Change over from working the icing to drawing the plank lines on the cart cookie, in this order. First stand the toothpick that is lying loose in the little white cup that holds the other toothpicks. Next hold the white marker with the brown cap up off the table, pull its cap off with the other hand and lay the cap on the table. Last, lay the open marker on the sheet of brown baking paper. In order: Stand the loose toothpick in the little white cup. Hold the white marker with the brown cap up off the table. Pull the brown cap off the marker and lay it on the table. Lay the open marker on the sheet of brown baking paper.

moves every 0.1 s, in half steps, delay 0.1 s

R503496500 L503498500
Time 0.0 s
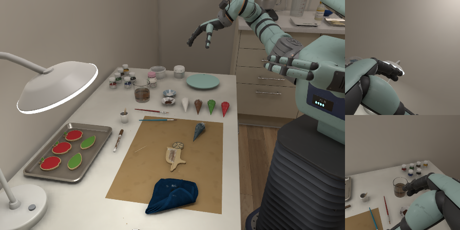C533 R523577491455576453439512579080t513490603i518589604m503590605e592565554 L555547367445506583581525552081t513510603i518411604m503411605e624618323

Rm500499500
Ri498500500m500484499
Ri496500500m500463488
Ri496500500m501453468
Ri497500500m502464463
Rm501483472
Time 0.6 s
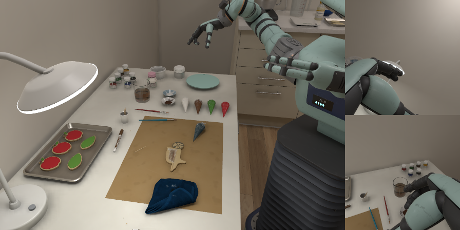C533 R523577491455576453439512579063t513490603i514589604m504541578e592565554 L555548367445506583581525552081t513510603i518411604m503411605e624618323

hold
Rm500498494
Rm500500496
Rt500506501i500495501
R503494500t500509500i499490498e490504500
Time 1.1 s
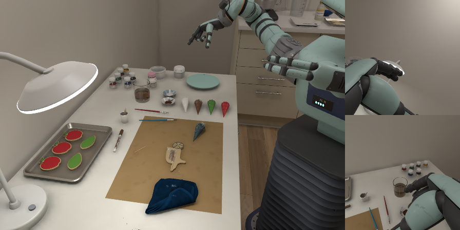C533 R523577491455576453439512579059t513491604i513588604m505537563e592565554 L555548367445506583581525552081t513510603i518411604m503411605e624618323

R503492500t500512495i500488494e487506500
Rt500513488i500487486
Rt500511487i500489488
Rt500511491i500490493
Rt501511496i501490499
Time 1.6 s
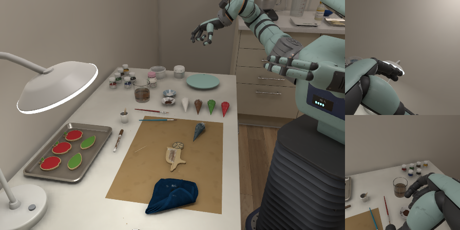C533 R523576491455576453439512579030t513510592i513567591m505537563e590566554 L555548367445506583581525552081t513510603i518411604m503411605e624618323

Rt501510498i502488500
Rt501511499i501489500
R506494499i501495500
Ri500496500
Rt500503500i500499500
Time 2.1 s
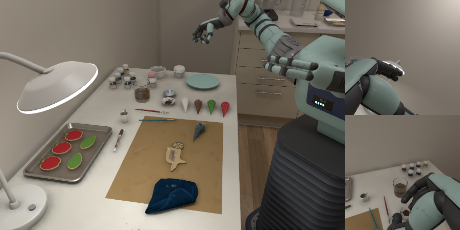C533 R523576491455576454439512579010t514523590i515555592m505537562e590566554 L555548367445506583581525552081t513510603i518411604m503411605e624618323

Rt500498499i501493497m500500499
R503496500t500497500i500499500m501500500
Rt500501500i500499500
Rt501508498i501494498m500500499
R502498501497500500500t500501500i500501500m500500501
R498502503494500498500t500501501
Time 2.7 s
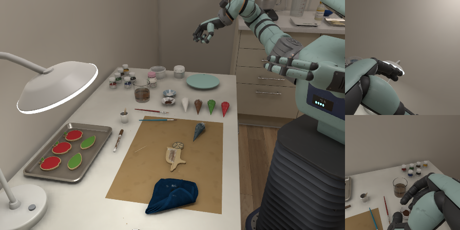C533 R523576491455576453439512579004t515527589i515549590m505537562e591567554 L555548367445506583581525552081t513510603i518411604m503411605e624618323

R492504504491500495500m500500501e488520503
R486508504488500496500e483528502
R483512505487500494500e483530502 L503496500
R481516505482500494500e480540502
R475520503481500492500e474544500
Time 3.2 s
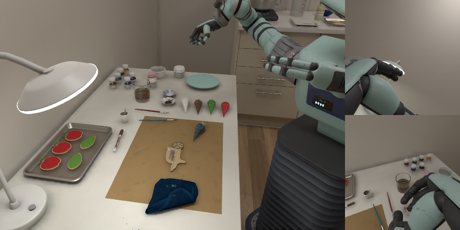C533 R519579491459573445440524576006t514526591i515553591m505537563e587575554 L555547367445506583581525552081t513510603i518411604m503411605e624618323

R470524499479498491500e470546497
R468530492477496490500e465550493
R464534487477494487500e457556489
R460538479476492486500e454554484
R455540470476492486500e448554479 Le496502499
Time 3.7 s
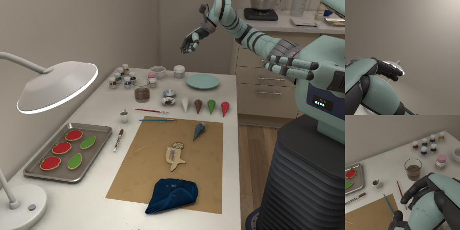C533 R509588489469563429441546566006t514526591i515553591m505537563e578589552 L555547367445506583581525552081t513510603i518411604m503411605e624618323

R454544459477490484500e441556471
R452544445478486486500e436552465
R453546433480484487500e431552456
R455544421483482486500e427544450
R455538409486480486500e425532443
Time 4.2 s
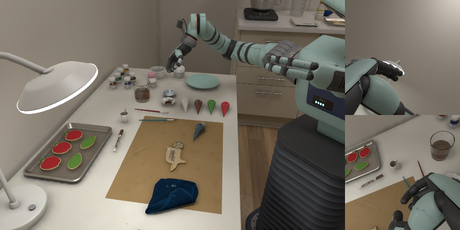C533 R496601474488550414443567547006t514526591i515553591m505537563e560603542 L555547367445506583581525552081t513510603i518411604m503411605e624618323

R458536398489478489500e423524437
R464530390493478492500e423514429
R470524390498478493500e424504425
R474516388501478496500
R477510387506478499500e431482420
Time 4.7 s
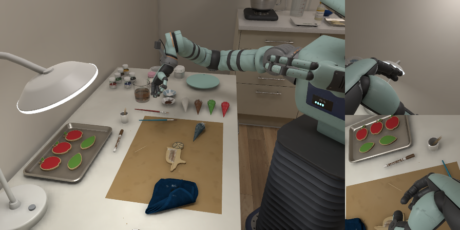C533 R486610444512544411442576530006t514526591i515553591m505537563e539605522 L555547367445506583581525552081t513510603i518411604m503411605e624618323

R480502393510480503500e436468419
R480496403512482507500e445458424
R481490414515484510500e452448425
R481484427519488512500e460442428
R477476439520490516500e469436435
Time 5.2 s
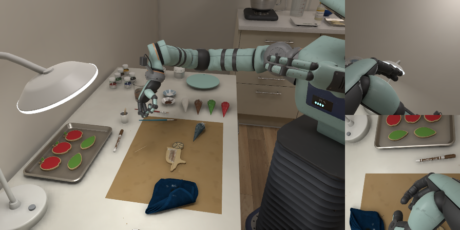C533 R480611417526556421434570528006t514526591i515553591m505537563e525592502 L555547367445506583581525552081t513510603i518411604m503411605e624618323

R473472453521492519500e476432440
R479478471528496517500e485434448
R492496494540500511500e490438449
R502506514548502507500e493446451
R503506525549504506500e498450458
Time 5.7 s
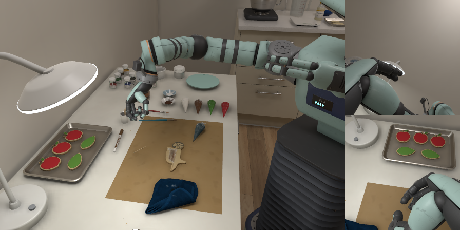C533 R475609409522576439425553539006t514526591i515553591m505537563e522577490 L555547367445506583581525552081t513510603i518411604m503411605e624618323

R497496533545508507500e499450459
R492486539543508511500e503452464
R491478544540508511500e505458471
R491472544535510510500e507460475
R489470540530510511500e506464477
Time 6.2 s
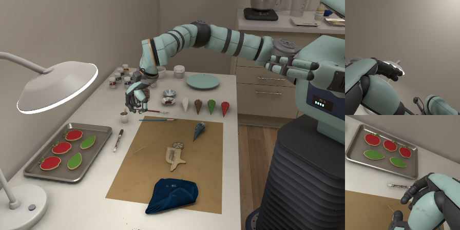C533 R472607421510597477425523563006t514526591i515553591m505537563e523561482 L555547367445506583581525552081t513510603i518411604m503411605e624618323

R489468537525510510500e509470479
R494470533522508507500e508472481
R495474529518506506500
R496478522512506507500
R499484514509504505500
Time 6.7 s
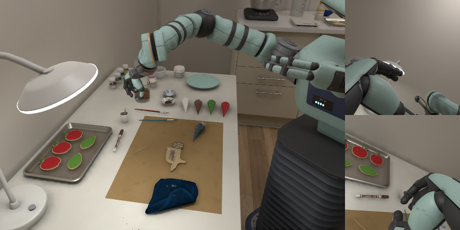C533 R469600431502600497430503571006t514526591i515553591m505537563e525554480 L555547367445506583581525552081t513510603i518411604m503411605e624618323

R502490507
hold
hold
R503508500
R502522501
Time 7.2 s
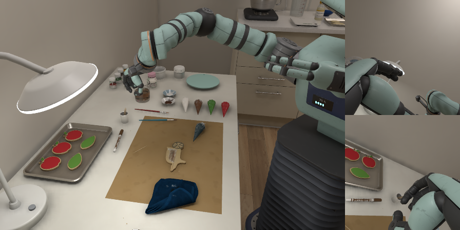C533 R468599432500600500431500572006t514526591i515553591m505537563e526554479 L555547367445506583581525552081t513510603i518411604m503411605e624618323

R502538501
R503556500
R503572500
R502582501
R503584502
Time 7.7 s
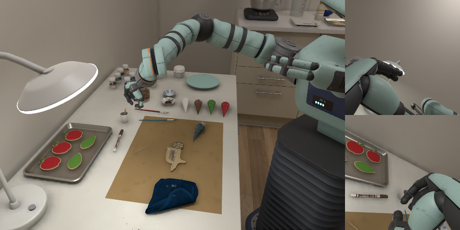C533 R468615432500600500431500572006t514526591i515553591m505537563e523561480 L555547367445506583581525552081t513510603i518411604m503411605e624618323

R504584501
R503576500
R503562500
R503542500
R503526502e497510488
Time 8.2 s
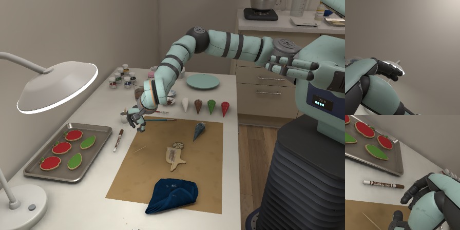C533 R468636432500600500430500572006t514526591i515553591m505537563e521570478 L555547367445506583581525552081t513510603i518411604m503411605e624618323

R503510502e499502489
R503498500e497506490
hold
hold
R502504501
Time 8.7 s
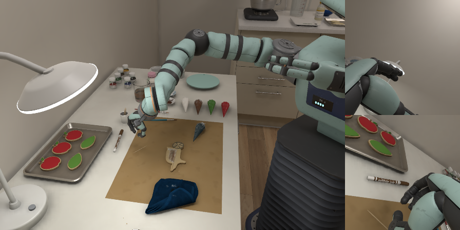C533 R468639432500600500430500572006t514526591i515553591m505537563e521570477 L555547367445506583581525552081t513510603i518411604m503411605e624618323

R500516500
R500528500
R498538499
R497544500
R498544499
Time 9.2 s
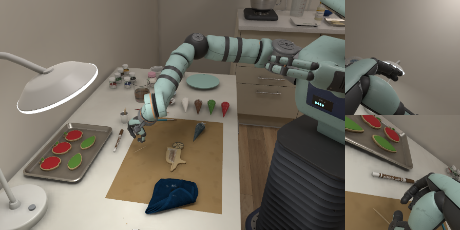C533 R467647432500600500430500572006t514526591i515553591m505537563e520576475 L555547367445506583581525552081t513510603i518411604m503411605e624618323

R500532500
R502518501
R502506501
hold
hold
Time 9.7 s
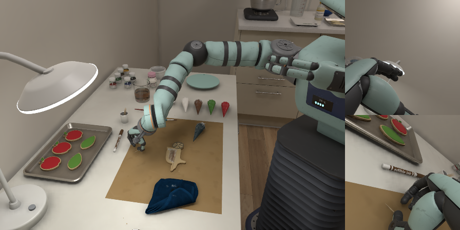C533 R467654432500600500430500572006t514526591i515553591m505537563e520579474 L555547367445506583581525552081t513510603i518411604m503411605e624618323

R500500500
R500504500
R501508498
R500510500
R502510501
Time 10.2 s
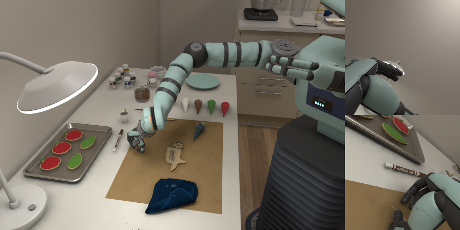C533 R466656432500600500430500572006t514526591i515553591m505537563e520581473 L555547367445506583581525552081t513510603i518411604m503411605e624618323

R503508500
R503506500
hold
R502506501t501499500
Ri500500501
Rt501499501
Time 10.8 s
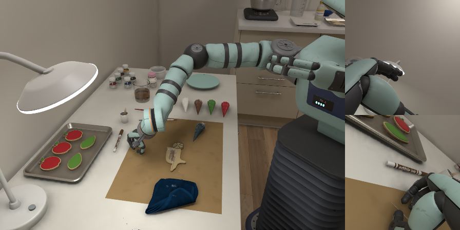C533 R466657432500600500430500572006t514526590i515553590m505537563e520581472 L556547367445506583581525552081t513510603i518411604m503411605e624618323

Ri499500502
hold
Ri499500502
R503506500
Ri499501502
R503502500
R503500500t501499501
Ri499501502
R503500500
Ri499501502
hold
Rt499502500i500498501
Rt499505499i500495500
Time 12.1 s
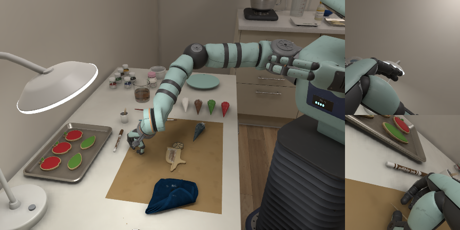C533 R466657432500600500431500572007t515525591i515553592m505537563e520581473 L555547367445506583581525552081t513510603i518411604m503411605e624618323

Ri501495500
Rt500504500i501495500
Ri500496501
Rt500502500i500496501
Rt500503500i500496500
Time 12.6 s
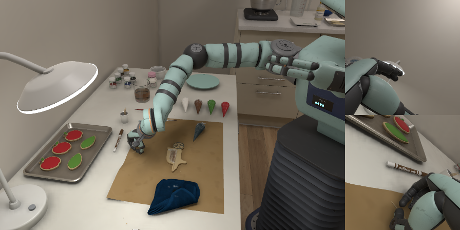C533 R466657432500600500430500572000t515530591i516546591m505536563e520581473 L555547367445506583581525552081t513510603i518411604m503411605e624618323

Rt500504500i501496500
Rt500504500i500496500
Rt500499500i500500501
Rt500503498i500497498m500500499
Rt501505497i501496497m500500497
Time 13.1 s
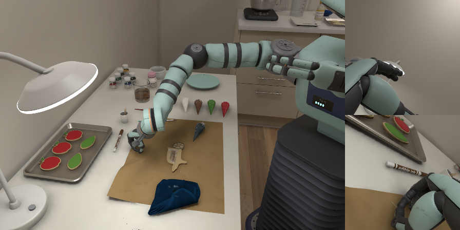C533 R466657432500600500431500572000t514532591i516542592m505536563e520581473 L555547367445506583581525552081t513510603i518411604m503411605e624618323

hold
Rm500500497
Rm500500497
hold
Rm500500497
hold
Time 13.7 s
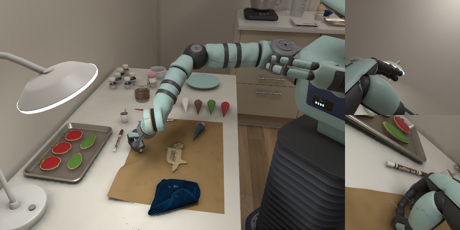C533 R466657432500600500431500572000t515532590i516542591m505537557e520581473 L555547367445506583581525552081t513510603i518411604m503411605e624618323

hold
Rm500500498
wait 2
R503492500
R503484500
R503478500
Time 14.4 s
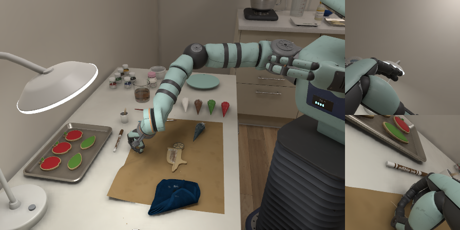C533 R466656432500600500430500572000t515532590i516542591m506537554e520580473 L555547367445506583581525552081t513510603i518411604m503411605e624618323

R503476502
R503474502
R503472500
R503472500
R502476501
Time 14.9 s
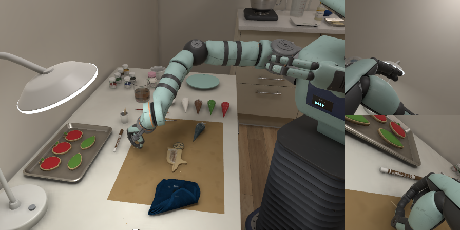C533 R466650432500600500430500572000t515532590i516543591m506537554e520577474 L555547367445506583581525552081t513510603i518411604m503411605e624618323

R502486501
hold
R503496500
hold
R502496501
R499492507498502503500
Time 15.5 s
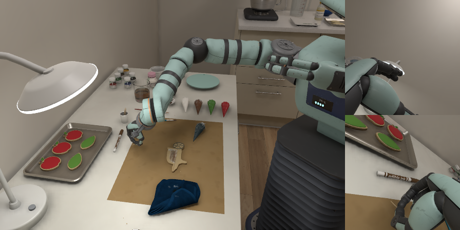C533 R466648432500600500430500572000t515532590i516543591m506537554e520576475 L555547367445506583581525552081t513510603i518411604m503411605e624618323

R497486513494502508500
R493478522492504514500
R485470532488504519500
R482466539483506522500
R480462545480506525500
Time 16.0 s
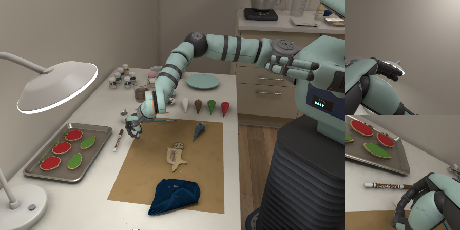C533 R462643438486598490433498575000t515532590i516543591m506537554e521573485 L555547367445506583581525552081t513510603i518411604m503411605e624618323

R477464545481506528500
R476468547481508528500
R476474547481506528500
R474478546481506528500e517494544
R474480546482506526500
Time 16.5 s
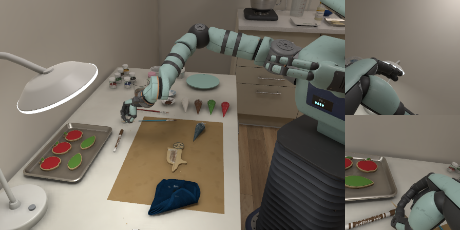C533 R454635451460588473439497579000t515532590i516543591m506537554e526570501 L555547367445506583581525552081t513510603i518411604m503411605e624618323

R476484540481506524500e513524538
R476486537480506525500e516562551
R474484543482506526500e519582553
R472480549481506528500e523584549
R472480549479506530500e525582540
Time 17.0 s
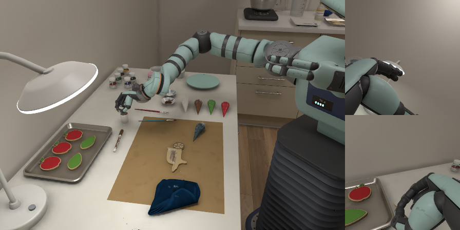C533 R445630461440570461444498583000t515532590i516543591m506537554e531584515 L555547367445506583581525552081t513510603i518411604m503411605e624618323

R474486546479508530500e525584530
R477494545481508528500e527588521
R483504540483506525500e527588514
R494512533486506522500e526584505
R501518524489506517500e524572499
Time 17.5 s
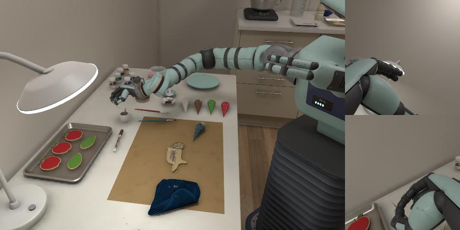C533 R439629473424547455449500586000t515532590i516543591m506537554e539605522 L555547367445506583582525552081t513510603i518411604m503411605e624618323

R506520512493504512500e518556494
R508514503e511536493
hold
R503498500499500502500
hold
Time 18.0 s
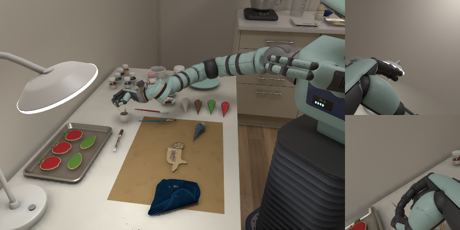C533 R439632475421541454450500587000t515532590i516543591m506537554e542613522 L555547367445506583581525552081t513510603i518411604m503411605e624618323

hold
R504498501
R508502503e504514495
R512508504e508522496
R515514507e511524499
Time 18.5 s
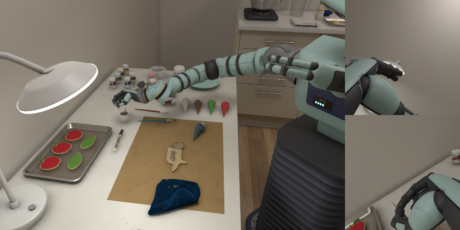C533 R440633475421541454450500587000t515532590i516543591m506537554e543614522 L555547367445506583581525552081t513510603i518411604m503411605e624618323

R517518508e514528498
R517520508e518534496
R515520507e517534495
R513516506e513528493
R510510503e511524493
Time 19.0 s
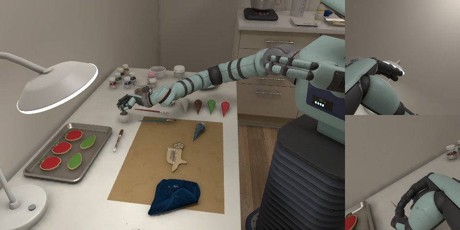C533 R444640477421541454450500587000t515532590i516543591m506537554e548623522 L555547367445506583581525552081t513510603i518411604m503411605e624618323

R509506502e506520492
Re503514492
R503496500
hold
hold
Rt500504498m500501500
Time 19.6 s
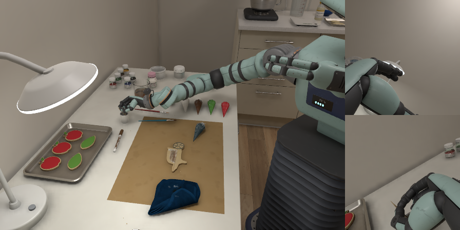C533 R444641478421541454450500587000t515532590i516543591m506537554e550625522 L555547367445506583581525552081t513510603i518411604m503411605e624618323

Rt500502499i500498499
Rt500499500i500501500m500499500
Rm500499500
Rt500498500i500502500
Rt500495500i499507500m500500502
Rt499490500i498512500m500500505
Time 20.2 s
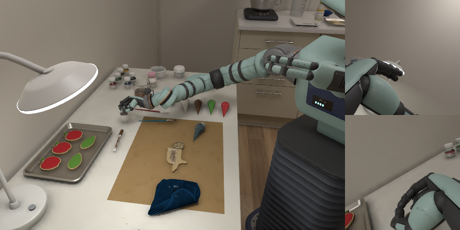C533 R444641478421541454450500587000t515531591i516544591m506536554e550625522 L555547367445506583581525552081t513510603i518411604m503411605e624618323

Rt500492500i499511500m500500505
Rt500495500i499507500m500500505
hold
Rm500500502
R501490498
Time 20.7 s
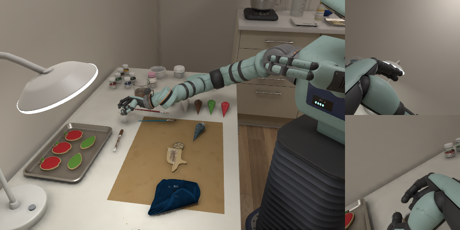C533 R444641478421541454450500587011t514523591i514556591m506536561e550625522 L555547367445506583581525552081t513510603i518411604m503411605e624618323

R498482499m500500501e495506491
R495472496e494508485
R495464491504496498500e491506483
R494460488508492496500e488500486
R497464485512488494500e485490493
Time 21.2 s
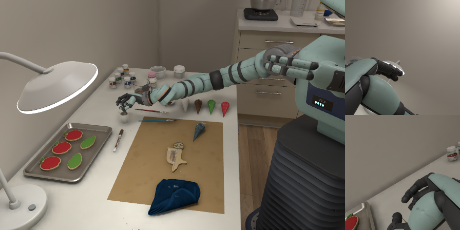C533 R443636476422543454448499586011t514523591i514556591m506536562e548626519 L555547367445506583581525552081t513510603i518411604m503411605e624618323

R499474482516482492500
R503486480520476490500
R506494479523474487500
R508496481525472487500
R509496479525472487500
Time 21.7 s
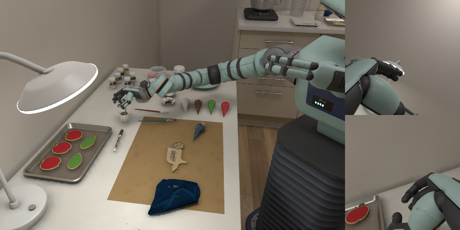C533 R443633471437558449432490572011t514522591i514556591m506536562e545616523 L555547367445506583581525552081t513510603i518411604m503411605e624618323

R509496479523472487500
R507496478523472487500
R507496478524474489500
R507496478524474489500
R507498478524472486500
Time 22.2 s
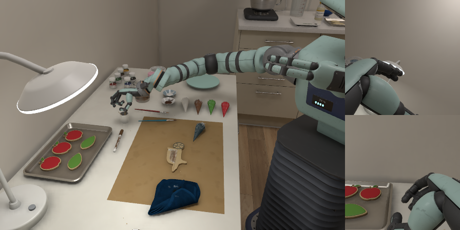C533 R445634465458576451414484549011t514522591i514556591m506536562e540605523 L555547367445506583581525552081t513510603i518411604m503411605e624618323

R509506479524472486500
R509512479523472487500
R506520479523474487500
R506528479525474487500
R508530481524474489500
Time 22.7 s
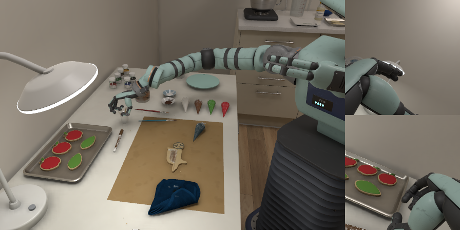C533 R447639459480590462403487522011t514522591i514556591m506536562e536601519 L555547367445506583581525552081t513510603i518411604m503411605e624618323

R507526485520478490500
R504518488513484493500
R505512491509488495500
hold
R503498500503498500500
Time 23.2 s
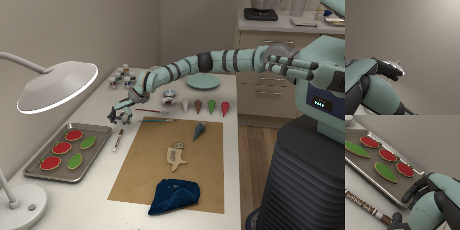C533 R448646456492596474400493504011t514522591i514556591m506536562e533603515 L555547367445506583581525552081t513510603i518411604m503411605e624618323

hold
hold
R503504500
R504512501
R503522502
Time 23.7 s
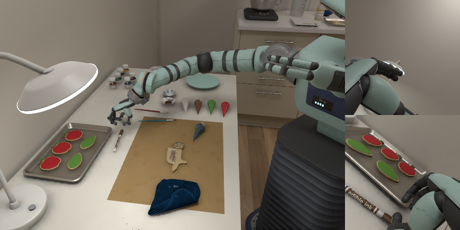C533 R448647456492596475400493503011t514522591i514556591m506536562e533604514 L555547367445506583581525552081t513510603i518411604m503411605e624618323

R502528501
R503530500
R503526502500502500500
R504518501
R503508500
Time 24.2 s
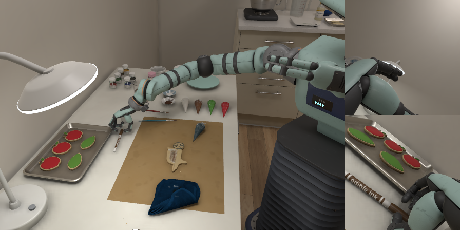C533 R448655457492596475400493504011t514522591i514556591m506536562e534608513 L555547367445506583581525552081t513510603i518411604m503411605e624618323

R503500500
hold
hold
Rt500503500i500498500
Rt500505500i500496500
Ri500496501
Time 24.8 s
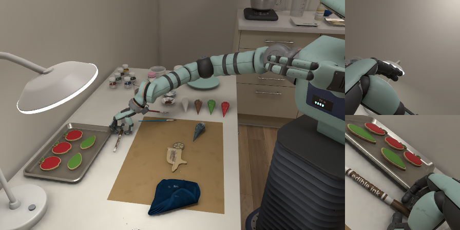C533 R448656457492596475400493504008t514525591i515554591m506536562e534608513 L555547367445506583581525552081t513510603i518411604m503411605e624618323

R503496500i500495500
Ri500495500
Rt500501500i501495500
Rt500502500i500499500
Rt500501498i500498498
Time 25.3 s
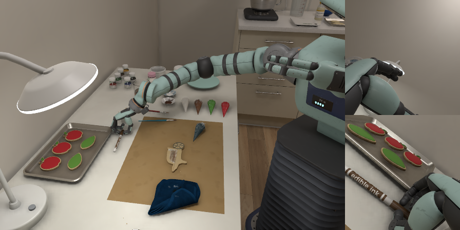C533 R448656457492596475400493504002t514527591i515549592m506536562e534608513 L555547367445506583581525552081t513510603i518411604m503411605e624618323

Rt501504497i501495496m500500498
Rt501504497i501494496m500500497
Ri501494497
Rt500507497i501492497m500500497
Rt500504499i501495499m500500497
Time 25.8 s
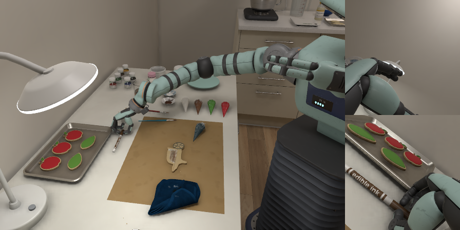C533 R448656457492596475400493504002t515527590i515548591m506536559e534608513 L555547367445506583581525552081t513510603i518411604m503411605e624618323

Rt500503499i501496499
Rm500500497
hold
Rm500500498
hold
Li499500500m500506500
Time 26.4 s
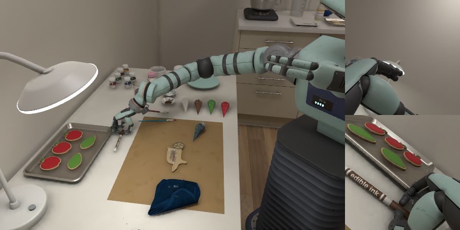C533 R448656457492596475400493504002t515527590i516548592m506536555e534608513 L555547367445506583581525552081t513510603i518411604m503411605e624618323

Rm500501499 Li498500500m500528495
Li496500500m501547477
Li496500500m502544463
Lm503525466
hold
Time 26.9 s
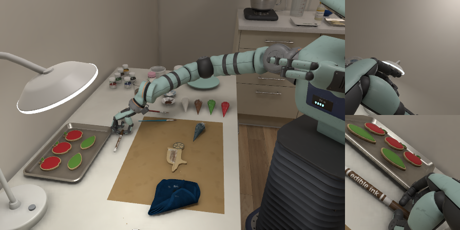C533 R448656457492596475400493504003t515527590i516548592m506537554e534608513 L555547367445506583581525552061t513510603i513412604m505462572e624618323

Lm500502492
Lm500500495
Re495494496
Re491476498 Lm500500498
Re487460497
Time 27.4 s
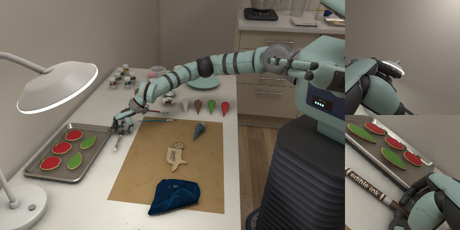C533 R448656457492596475400493504003t515527590i516548592m506537554e533605513 L555547367445506583581525552060t513511603i513412604m505463563e624618323

Re487456494
Re488458493
Re486460492
Re487464490
Re490468487
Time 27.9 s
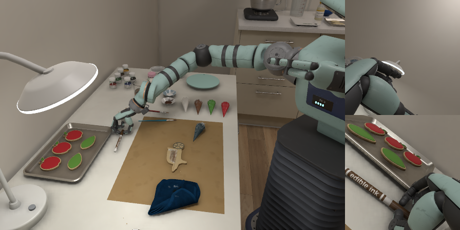C533 R448656457492596475400493504003t515527590i516548592m506537554e530593513 L555548367445506583581525552060t513511603i513412604m505463562e624618323

hold
hold
hold
hold
R503490500 L498500499497500500500t500499500i500501500
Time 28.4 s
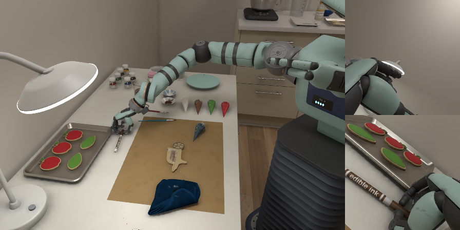C533 R448656457492596474400493504003t515527590i516548592m506537554e530591512 L555547367445506583581525552060t513511603i513412604m505463562e624618323

R503482500 L494504501491500498500t500494501i500507500
R508472493499500504500 L488510503484498498500t500491499i500512493
R516462487495498509500 L480514502478498498500t500488494i500511490
R523454477493498515500 L476518501474498497500t500487488i500510487
R530446468493498522500 L472522503469496494500t500489488i500510492
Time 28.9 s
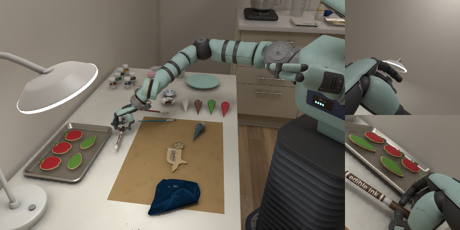C533 R451649454486595472401487504003t515527590i516548592m506537554e532587515 L550552368444521580582532549038t513496599i513428596m505463562e623615322

R539442460492496527500i500496497 L469524504468496495500t500489492i500511496
R545444452490496533500t501504499i501495497 L469524504468498495500t501489496i501510499
R550444446488496534500t501505498i501494496m500501499 L469524504468498495500t501490498i501506499
R551444441487496533500t501507498i502493496e503512505 L468524502468496495500t500496499i500504499
R554446438487496533500t501508497i501492495e497518495 L468524502468496495500t500499500i500502500
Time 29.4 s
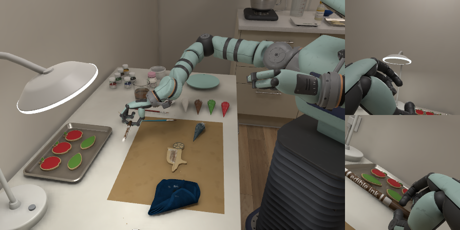C533 R462633440460584462409459503003t515527590i516548591m506538553e535586520 L540560368444547568582541540017t514482590i514441591m505463562e620609321

R556450435488496534500e491530485 L468524505467496494500
R559450432487496536500t501509496 L468522505467496494500t500499500
R559450432487496536500 L468522505468498495500i500502499
R559452432488496534500 L469524507467498497500t500495499i501506498m500500498
R557452430488496534500 L471524505467496497500t500499500i500501500m499500500
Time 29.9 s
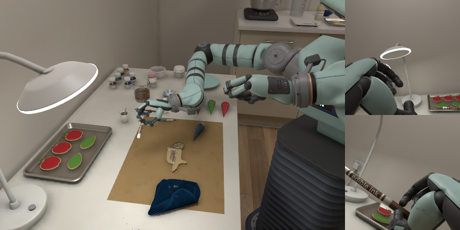C533 R477619422438562451427432507003t515527590i515548591m506538553e532598515 L530569369446569548584547527014t514481590i514444591m505463562e615603323

R557450430488496534500e485556448 L469524504468496495500t501499500i500498501m500500501
R557452430490496535500e486552440 L468524505468496495500m500500501
R557452430489496537500e487552436 L469524507470496497500
R557452430487496536500e487546429 L469526507470498497500
R556452429488494534500 L467526507468498495500
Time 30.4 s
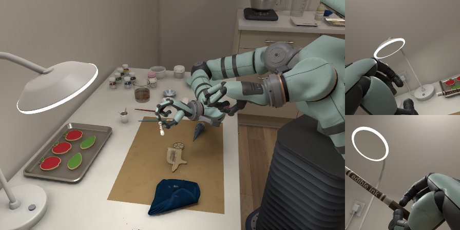C533 R492605403424532444453413514003t515527590i515548591m506538553e529612499 L520577370448582524585550515014t515480590i514442592m505463562e609599327

R554454431490494533500 L468524505468496495500
R551458441491496531500e492520433 L472522506472496496500
R544462451492496527500e493508441 L478516506477498497500
R531472463492496519500t500507497i501493496e496504456 L485512503481498498500
R520482478496498512500t500506497i501494496e499500472 L492506504488500499500
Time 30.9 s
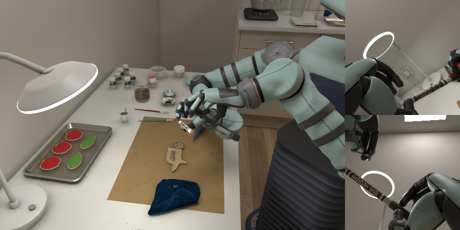C533 R504594388421507439476405521003t515527590i515548591m506538553e528617482 L512584370451587501587548505014t515480590i514442592m505463562e604595332

R511490489t500503499i501496498
hold
hold
L503498500
R502496501499500502500
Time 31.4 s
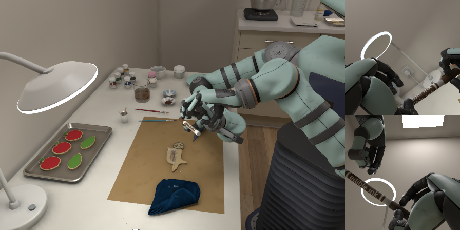C533 R505593386421505439478405521003t515527591i516548592m506538553e528617481 L512584371452588500588548504014t515480590i514442592m505463562e604595332

hold
L504494501
L507494501
L506494499
hold
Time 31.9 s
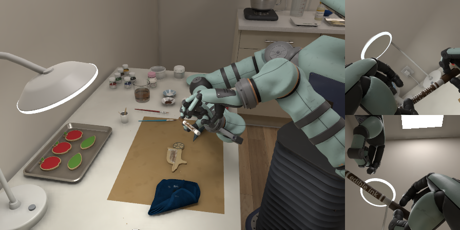C533 R505593387421504439478405522003t515527591i516548592m506538553e528617481 L512584371452588500587548504014t515480590i514442592m505463562e604595332

hold
hold
L502500501497496500500
L502504501497492500500
L500508503496490499500
L498514503496488499500
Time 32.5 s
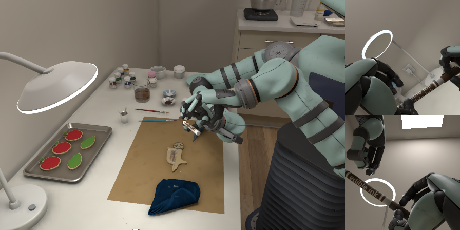C533 R505593386421504439478405522003t515527591i516548592m506538553e528617481 L512585370452588496587548507014t515480590i514442592m505463562e603595333

L496516502497488500500
L496514499497492500500
L497510500497496500500
L499506502
hold
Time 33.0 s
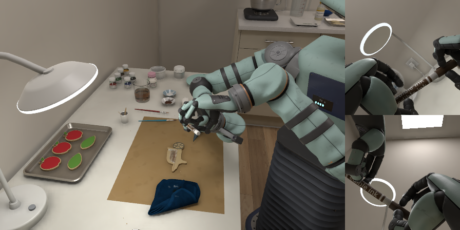C533 R505593386421504439478405522003t515527591i516548592m506538553e528617481 L510589371453588490587548512014t515480590i514442592m505463562e602597335

L503498500
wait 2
Lt500497500i500503500
Lt500495500i500505500
Li500505500
Li501505500
Lt500498500i501505500
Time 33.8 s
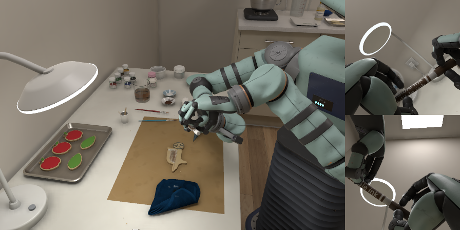C533 R505593387421504439478405522003t515527591i516548592m506538553e528617481 L510590371453588490587548512008t515475590i515446592m505464562e602597335

Li501505500
Lt500498500i500505500
Lt500497500i500505500
Lt500497500i500505500
Lt500496500i501505499
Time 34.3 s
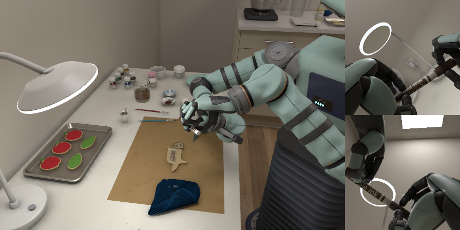C533 R505593387421504439478405522003t515527591i516548592m506538553e528617481 L510590371453588490587548512002t515472591i515453592m505464562e602597335

Lt500500499i500502498
Lt500497498i501504497m500500499
Lt501494497i501506496m500500497
Lt501493497
Lt501493497i502507497m500500497
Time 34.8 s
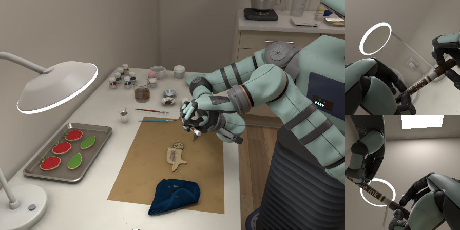C533 R505593387421504439478405522003t515527591i516548592m506538553e528617481 L510590371453588490587548512000t515472590i516455592m505463560e602597335

Lm500500497
Li501507496
Li499508495m500500497
hold
Rt501505498m500499501 Lt501490495i501509494m500500497
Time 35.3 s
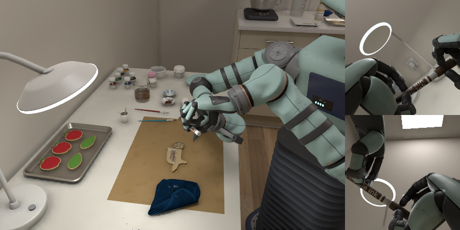C533 R505593387421504439478405522003t515527591i516548592m506538553e528617481 L510590371453588490587548512000t515472591i516455592m505463556e602597335

Rt501508496i501493495 Lt502483491i503515490m500499498
Rt502510495i502491494 Lt503478485i504519484
Rt501511495i502490494 Li504520483m500499499
Rm500500499 Lt504478485i505521483
R502498501t501512495i501488493 Lt504479486i505520484m500500499
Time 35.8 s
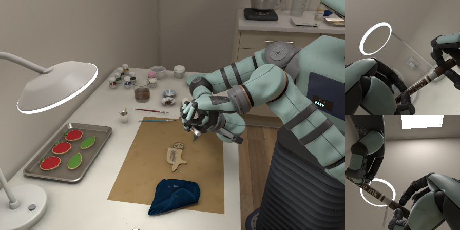C533 R505593387421504439478405522002t516527590i517548592m506537554e528617481 L510590370453588490587548512000t514471591i516455592m505462554e602597335

R501500506t501513494i501488493
R499500512t502514492i502487492
R496502518t502517490i503486490 Li505520483
R493504528t502519489i504484489 Lt503478484i505520482
R493506535t501518489m500501500 Lt502481488i504518486m500499499
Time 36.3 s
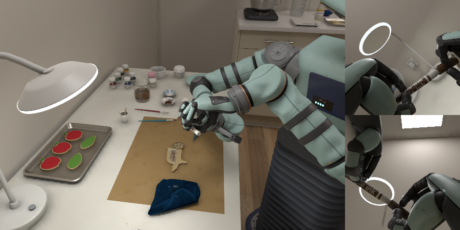C533 R504594389421504439478405522002t516528591i516547591m506537553e528617485 L510590371453588490587548512000t515471591i516456593m505462553e602597335

R493508538t500514492i502488493m500501499 Lt501485491i503514490m500499498
R492508537t500511494i502491495e503488535 Lt501489494i502511493
R493506528 Lm500501500
R498504519 Lm500500501
R500500510
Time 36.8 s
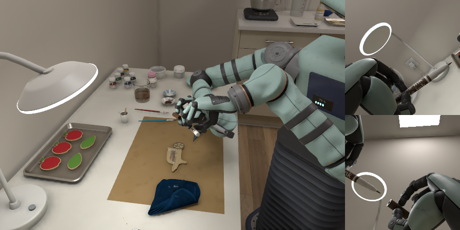C533 R501597399421504439478405522002t516528591i518547592m506538552e529615494 L510590371453588490587548512000t515471591i516455593m505462552e602597335

hold
hold
hold
R499500502501500496500 L505500504501500498500
R492506504502502491500 L507508508502502497500
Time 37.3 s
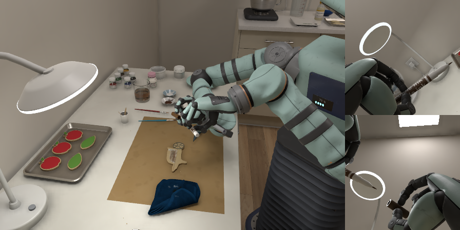C533 R500598400421505439477405522002t516528591i518547592m506538552e529615495 L510590371453588491587548512000t515471591i516455593m505462552e602597335

R484512510505502484500 L509516515502504494500
R476520514506502477500 L512524520503504492500
R469524517505504471500 L515532527506506489500
R465530518508506468500e499490514 L514536531507508488500
R461532520509506466500t501513492i500488492m500500501 L515538532507508488500
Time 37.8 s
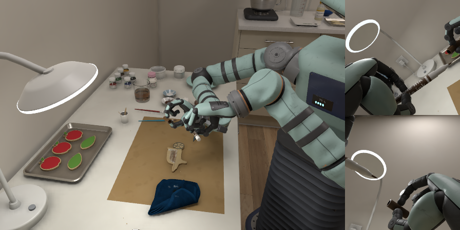C533 R493606403423527442456412518002t516528591i518547592m506538552e530613499 L513598377460592497591540509000t515471591i516455593m505462552e602601337

R461530520507506465500t501515491i500486491 L515538532507506488500
R461530520507504465500t502518489i502485489 L515538532507506488500
R461530520508504468500t502520487i503483487 L515538532507508488500
R461530520507506465500t502522485i504482486e494476508 L515538530507508488500
R461530520507506465500t503522484i505481485e493472505 L515538530507506488500
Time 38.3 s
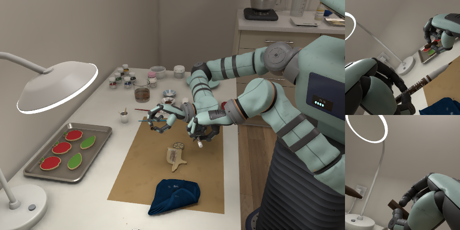C533 R482615409432552448433427515002t516528591i516547592m506538553e530610503 L516609386470595505595530505000t515471591i516455593m505462552e602605339

R460530519507504465500 L515538532507506488500
R458532521509504466500 L515538532507508488500
R461532520509506466500 L514540531507508488500
R461530520507506465500 L514540531507508488500
R460532519507504465500 L515538532509508489500
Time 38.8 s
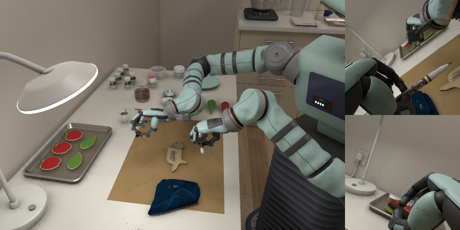C533 R469627415454577456412455514002t516528592i516547591m506538553e528603504 L520622396484598514599517500000t515471591i516455593m505462552e602611343

R460532519508504468500 L515538532509506489500
R458538521508504468500 L515540530507506488500
R456544521506504467500 L513540528506506489500
R454552523508506468500 L513542528505506491500e499510507
R454560523508506471500t502523482i504482486e487504462 L513544525503504492500e498502499
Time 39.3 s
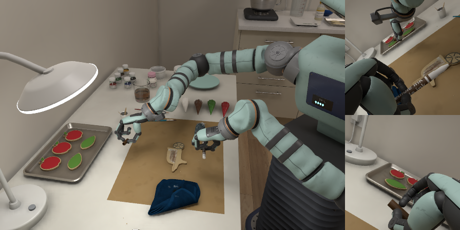C533 R457641421479591463403484516002t516528592i516547591m506538553e526601499 L523634405495598520600506495000t515471591i516455593m505462552e602616347

R460560519507504475500 L513544523505504494500e502508504
R469552517505502481500 L511542521505504494500
R481540511501502488500 L510538520504504495500
R491526505502502494500 L509532517502504497500
R498514503501500498500t502521484i504483488 L509522512502502497500
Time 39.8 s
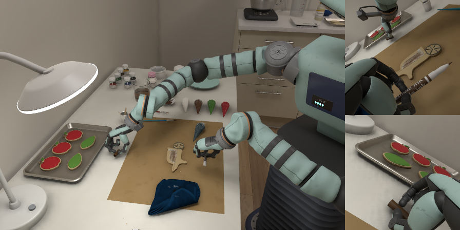C533 R450654425494594467402500518002t516528592i516547591m506538553e524603492 L525645410500597524600502492000t515471591i516455593m505462552e603619349

R502506501t501517487i502486491m500500499 L507514508
Rt501513491i502490495 L505504504501500498500
R504500501t501514490i502490494
Rt501516489i502488492
Rt501518488i503485490
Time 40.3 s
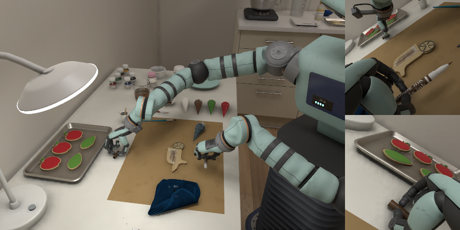C533 R449656425494594467402500517002t516528591i515547592m506538552e524604491 L526649412502597525600500491000t515471591i516455593m505462552e603621350

Rt501515491i503487492 Lt503489494i502511492
Rt500505498i500495498
Rt500499500i499500500
Rt500498500i500501500
Rt500498500i500503500
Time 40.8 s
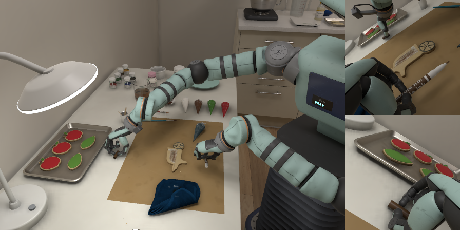C533 R449656425494594467402500517003t516527590i515547592m506538552e524604491 L526649412502597525600500491000t516471591i516456593m505462552e603621350

Rt500497500i500504500
Rt500494500i499508500m500499502 L503498500
Rt499493500i499509500m500499505
Rm500499507
Rt498498500m500499506
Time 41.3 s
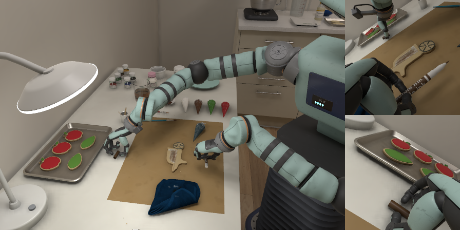C533 R449656425494594467402500517014t515520590i514557592m506537556e524604491 L526649412502597525600500491000t516471591i516456593m505462552e603621350

R503494500m500500505
R503488500m500500504 L503502500
R503480500 L503508500
R506466502 L503516500
R510454503497500500500 L503520500
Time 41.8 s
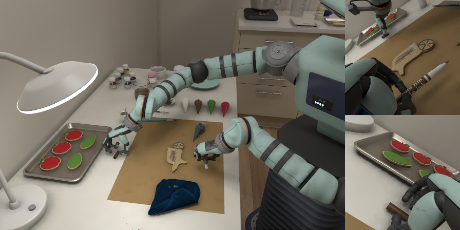C533 R449653425494594467402500518015t514520590i514559592m506537562e524602492 L526651412502597525600500491000t516471591i516456592m505462552e604622350

R518442509492500501500 L503520500
R527432514485500503500 L503518500
R537426521479500504500 L503512500
R543426523478500503500 L504504501
R541430522478500503500
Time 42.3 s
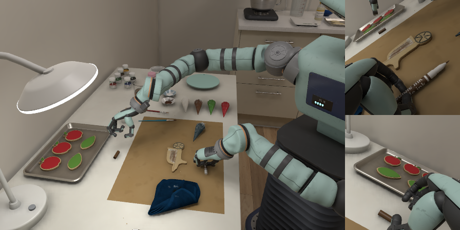C533 R457635429491588454402500518015t514520590i514559592m506537562e527594507 L526656412502597525600500491000t516471591i516456592m505462552e605624351

R536442518480500502500
R529458512486498502500 L501498498
R518472506492498501500
R509484505
hold
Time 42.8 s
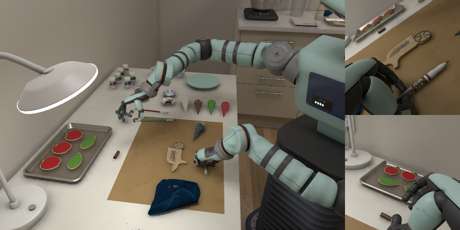C533 R462625432490582444402500518015t514520590i514559592m506537562e532588515 L526656412502597525600500491000t516471591i516456592m505462552e605624351

hold
hold
Lt500494497i501506496
R504496498499500502500 Lt499500500i500501500
L503496500t500501500i500499500
Lt501502500i500498500
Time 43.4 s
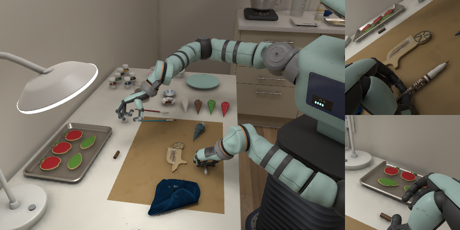C533 R463625432490582443402500517015t514520590i514559592m506537562e532588515 L526656412502597525600500491001t515472591i516455593m505462552e605624351

Lt501502500i500497500
Lt500503500i499497500
Lt499508500i499490499m500501504
Lt498509500i498488499m500501505
Lt498505500i499491499m500500505
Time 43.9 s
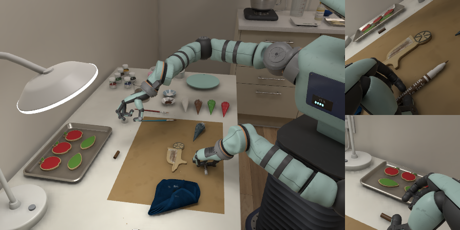C533 R463625432490582443402500517015t514520590i514559592m506537562e532588515 L526656412502597525600500491010t516478591i515448592m505462554e605624351

Lt499501500m500500505
Lm500500504
Lm500501504
L503492500
L503484500
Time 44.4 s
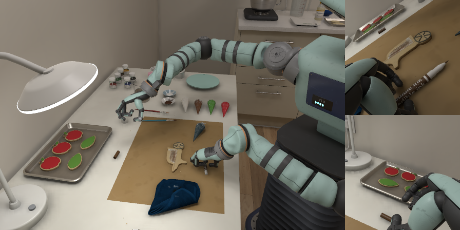C533 R463625432490582443402500517015t514520590i514559592m506537562e532588515 L526656412502597525600500491016t514481591i514441592m505463561e605624351

L504472498
L508460496503500500500
L515448491508500499500
L522436484517500498500
R503496500 L529428479524500499500
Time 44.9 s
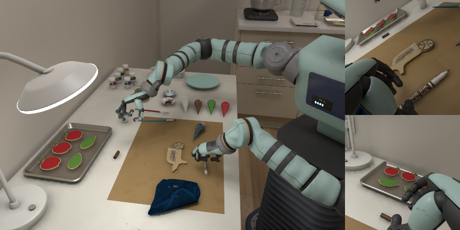C533 R462625432490582443402500517015t514520590i514559592m506537562e532588515 L528646411503596529600500491016t514481591i514441592m505463562e605621346

L537426473530500498500
L538432471531500496500
L535440474528502497500
L528452481522502497500
L520466488515500497500
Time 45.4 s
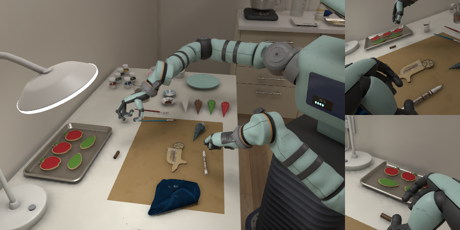C533 R463625432490582443402500517015t514520590i514559592m506537562e532588516 L536630405504586551600501491016t514481591i514441592m505463562e611620337

L512480491508500499500
hold
hold
hold
hold
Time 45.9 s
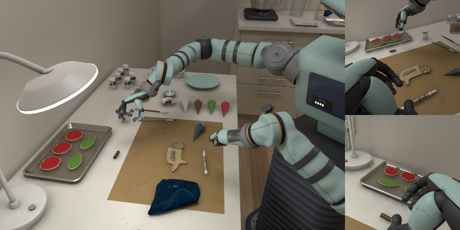C533 R462625432490582443402500517015t514520590i514559592m506537562e532588515 L539625404505582557600500491016t514481591i514441592m505463562e613620334

hold
hold
L503496500
hold
hold
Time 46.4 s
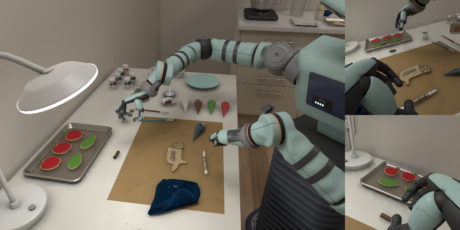C533 R462625432490582443402500517015t514520590i514559592m506537562e532588515 L539625404505582557600500491016t514481591i514441592m505463562e613620334

hold
hold
hold
hold
hold
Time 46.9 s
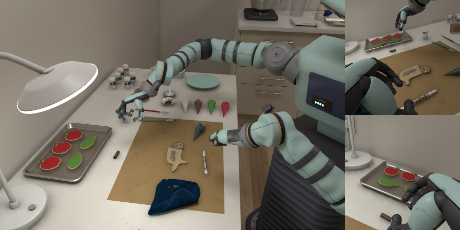C533 R462625432490582443402500517015t514520590i514559592m506537562e532588516 L539625404505582557600500491016t514481591i514441592m505463562e613620334

done
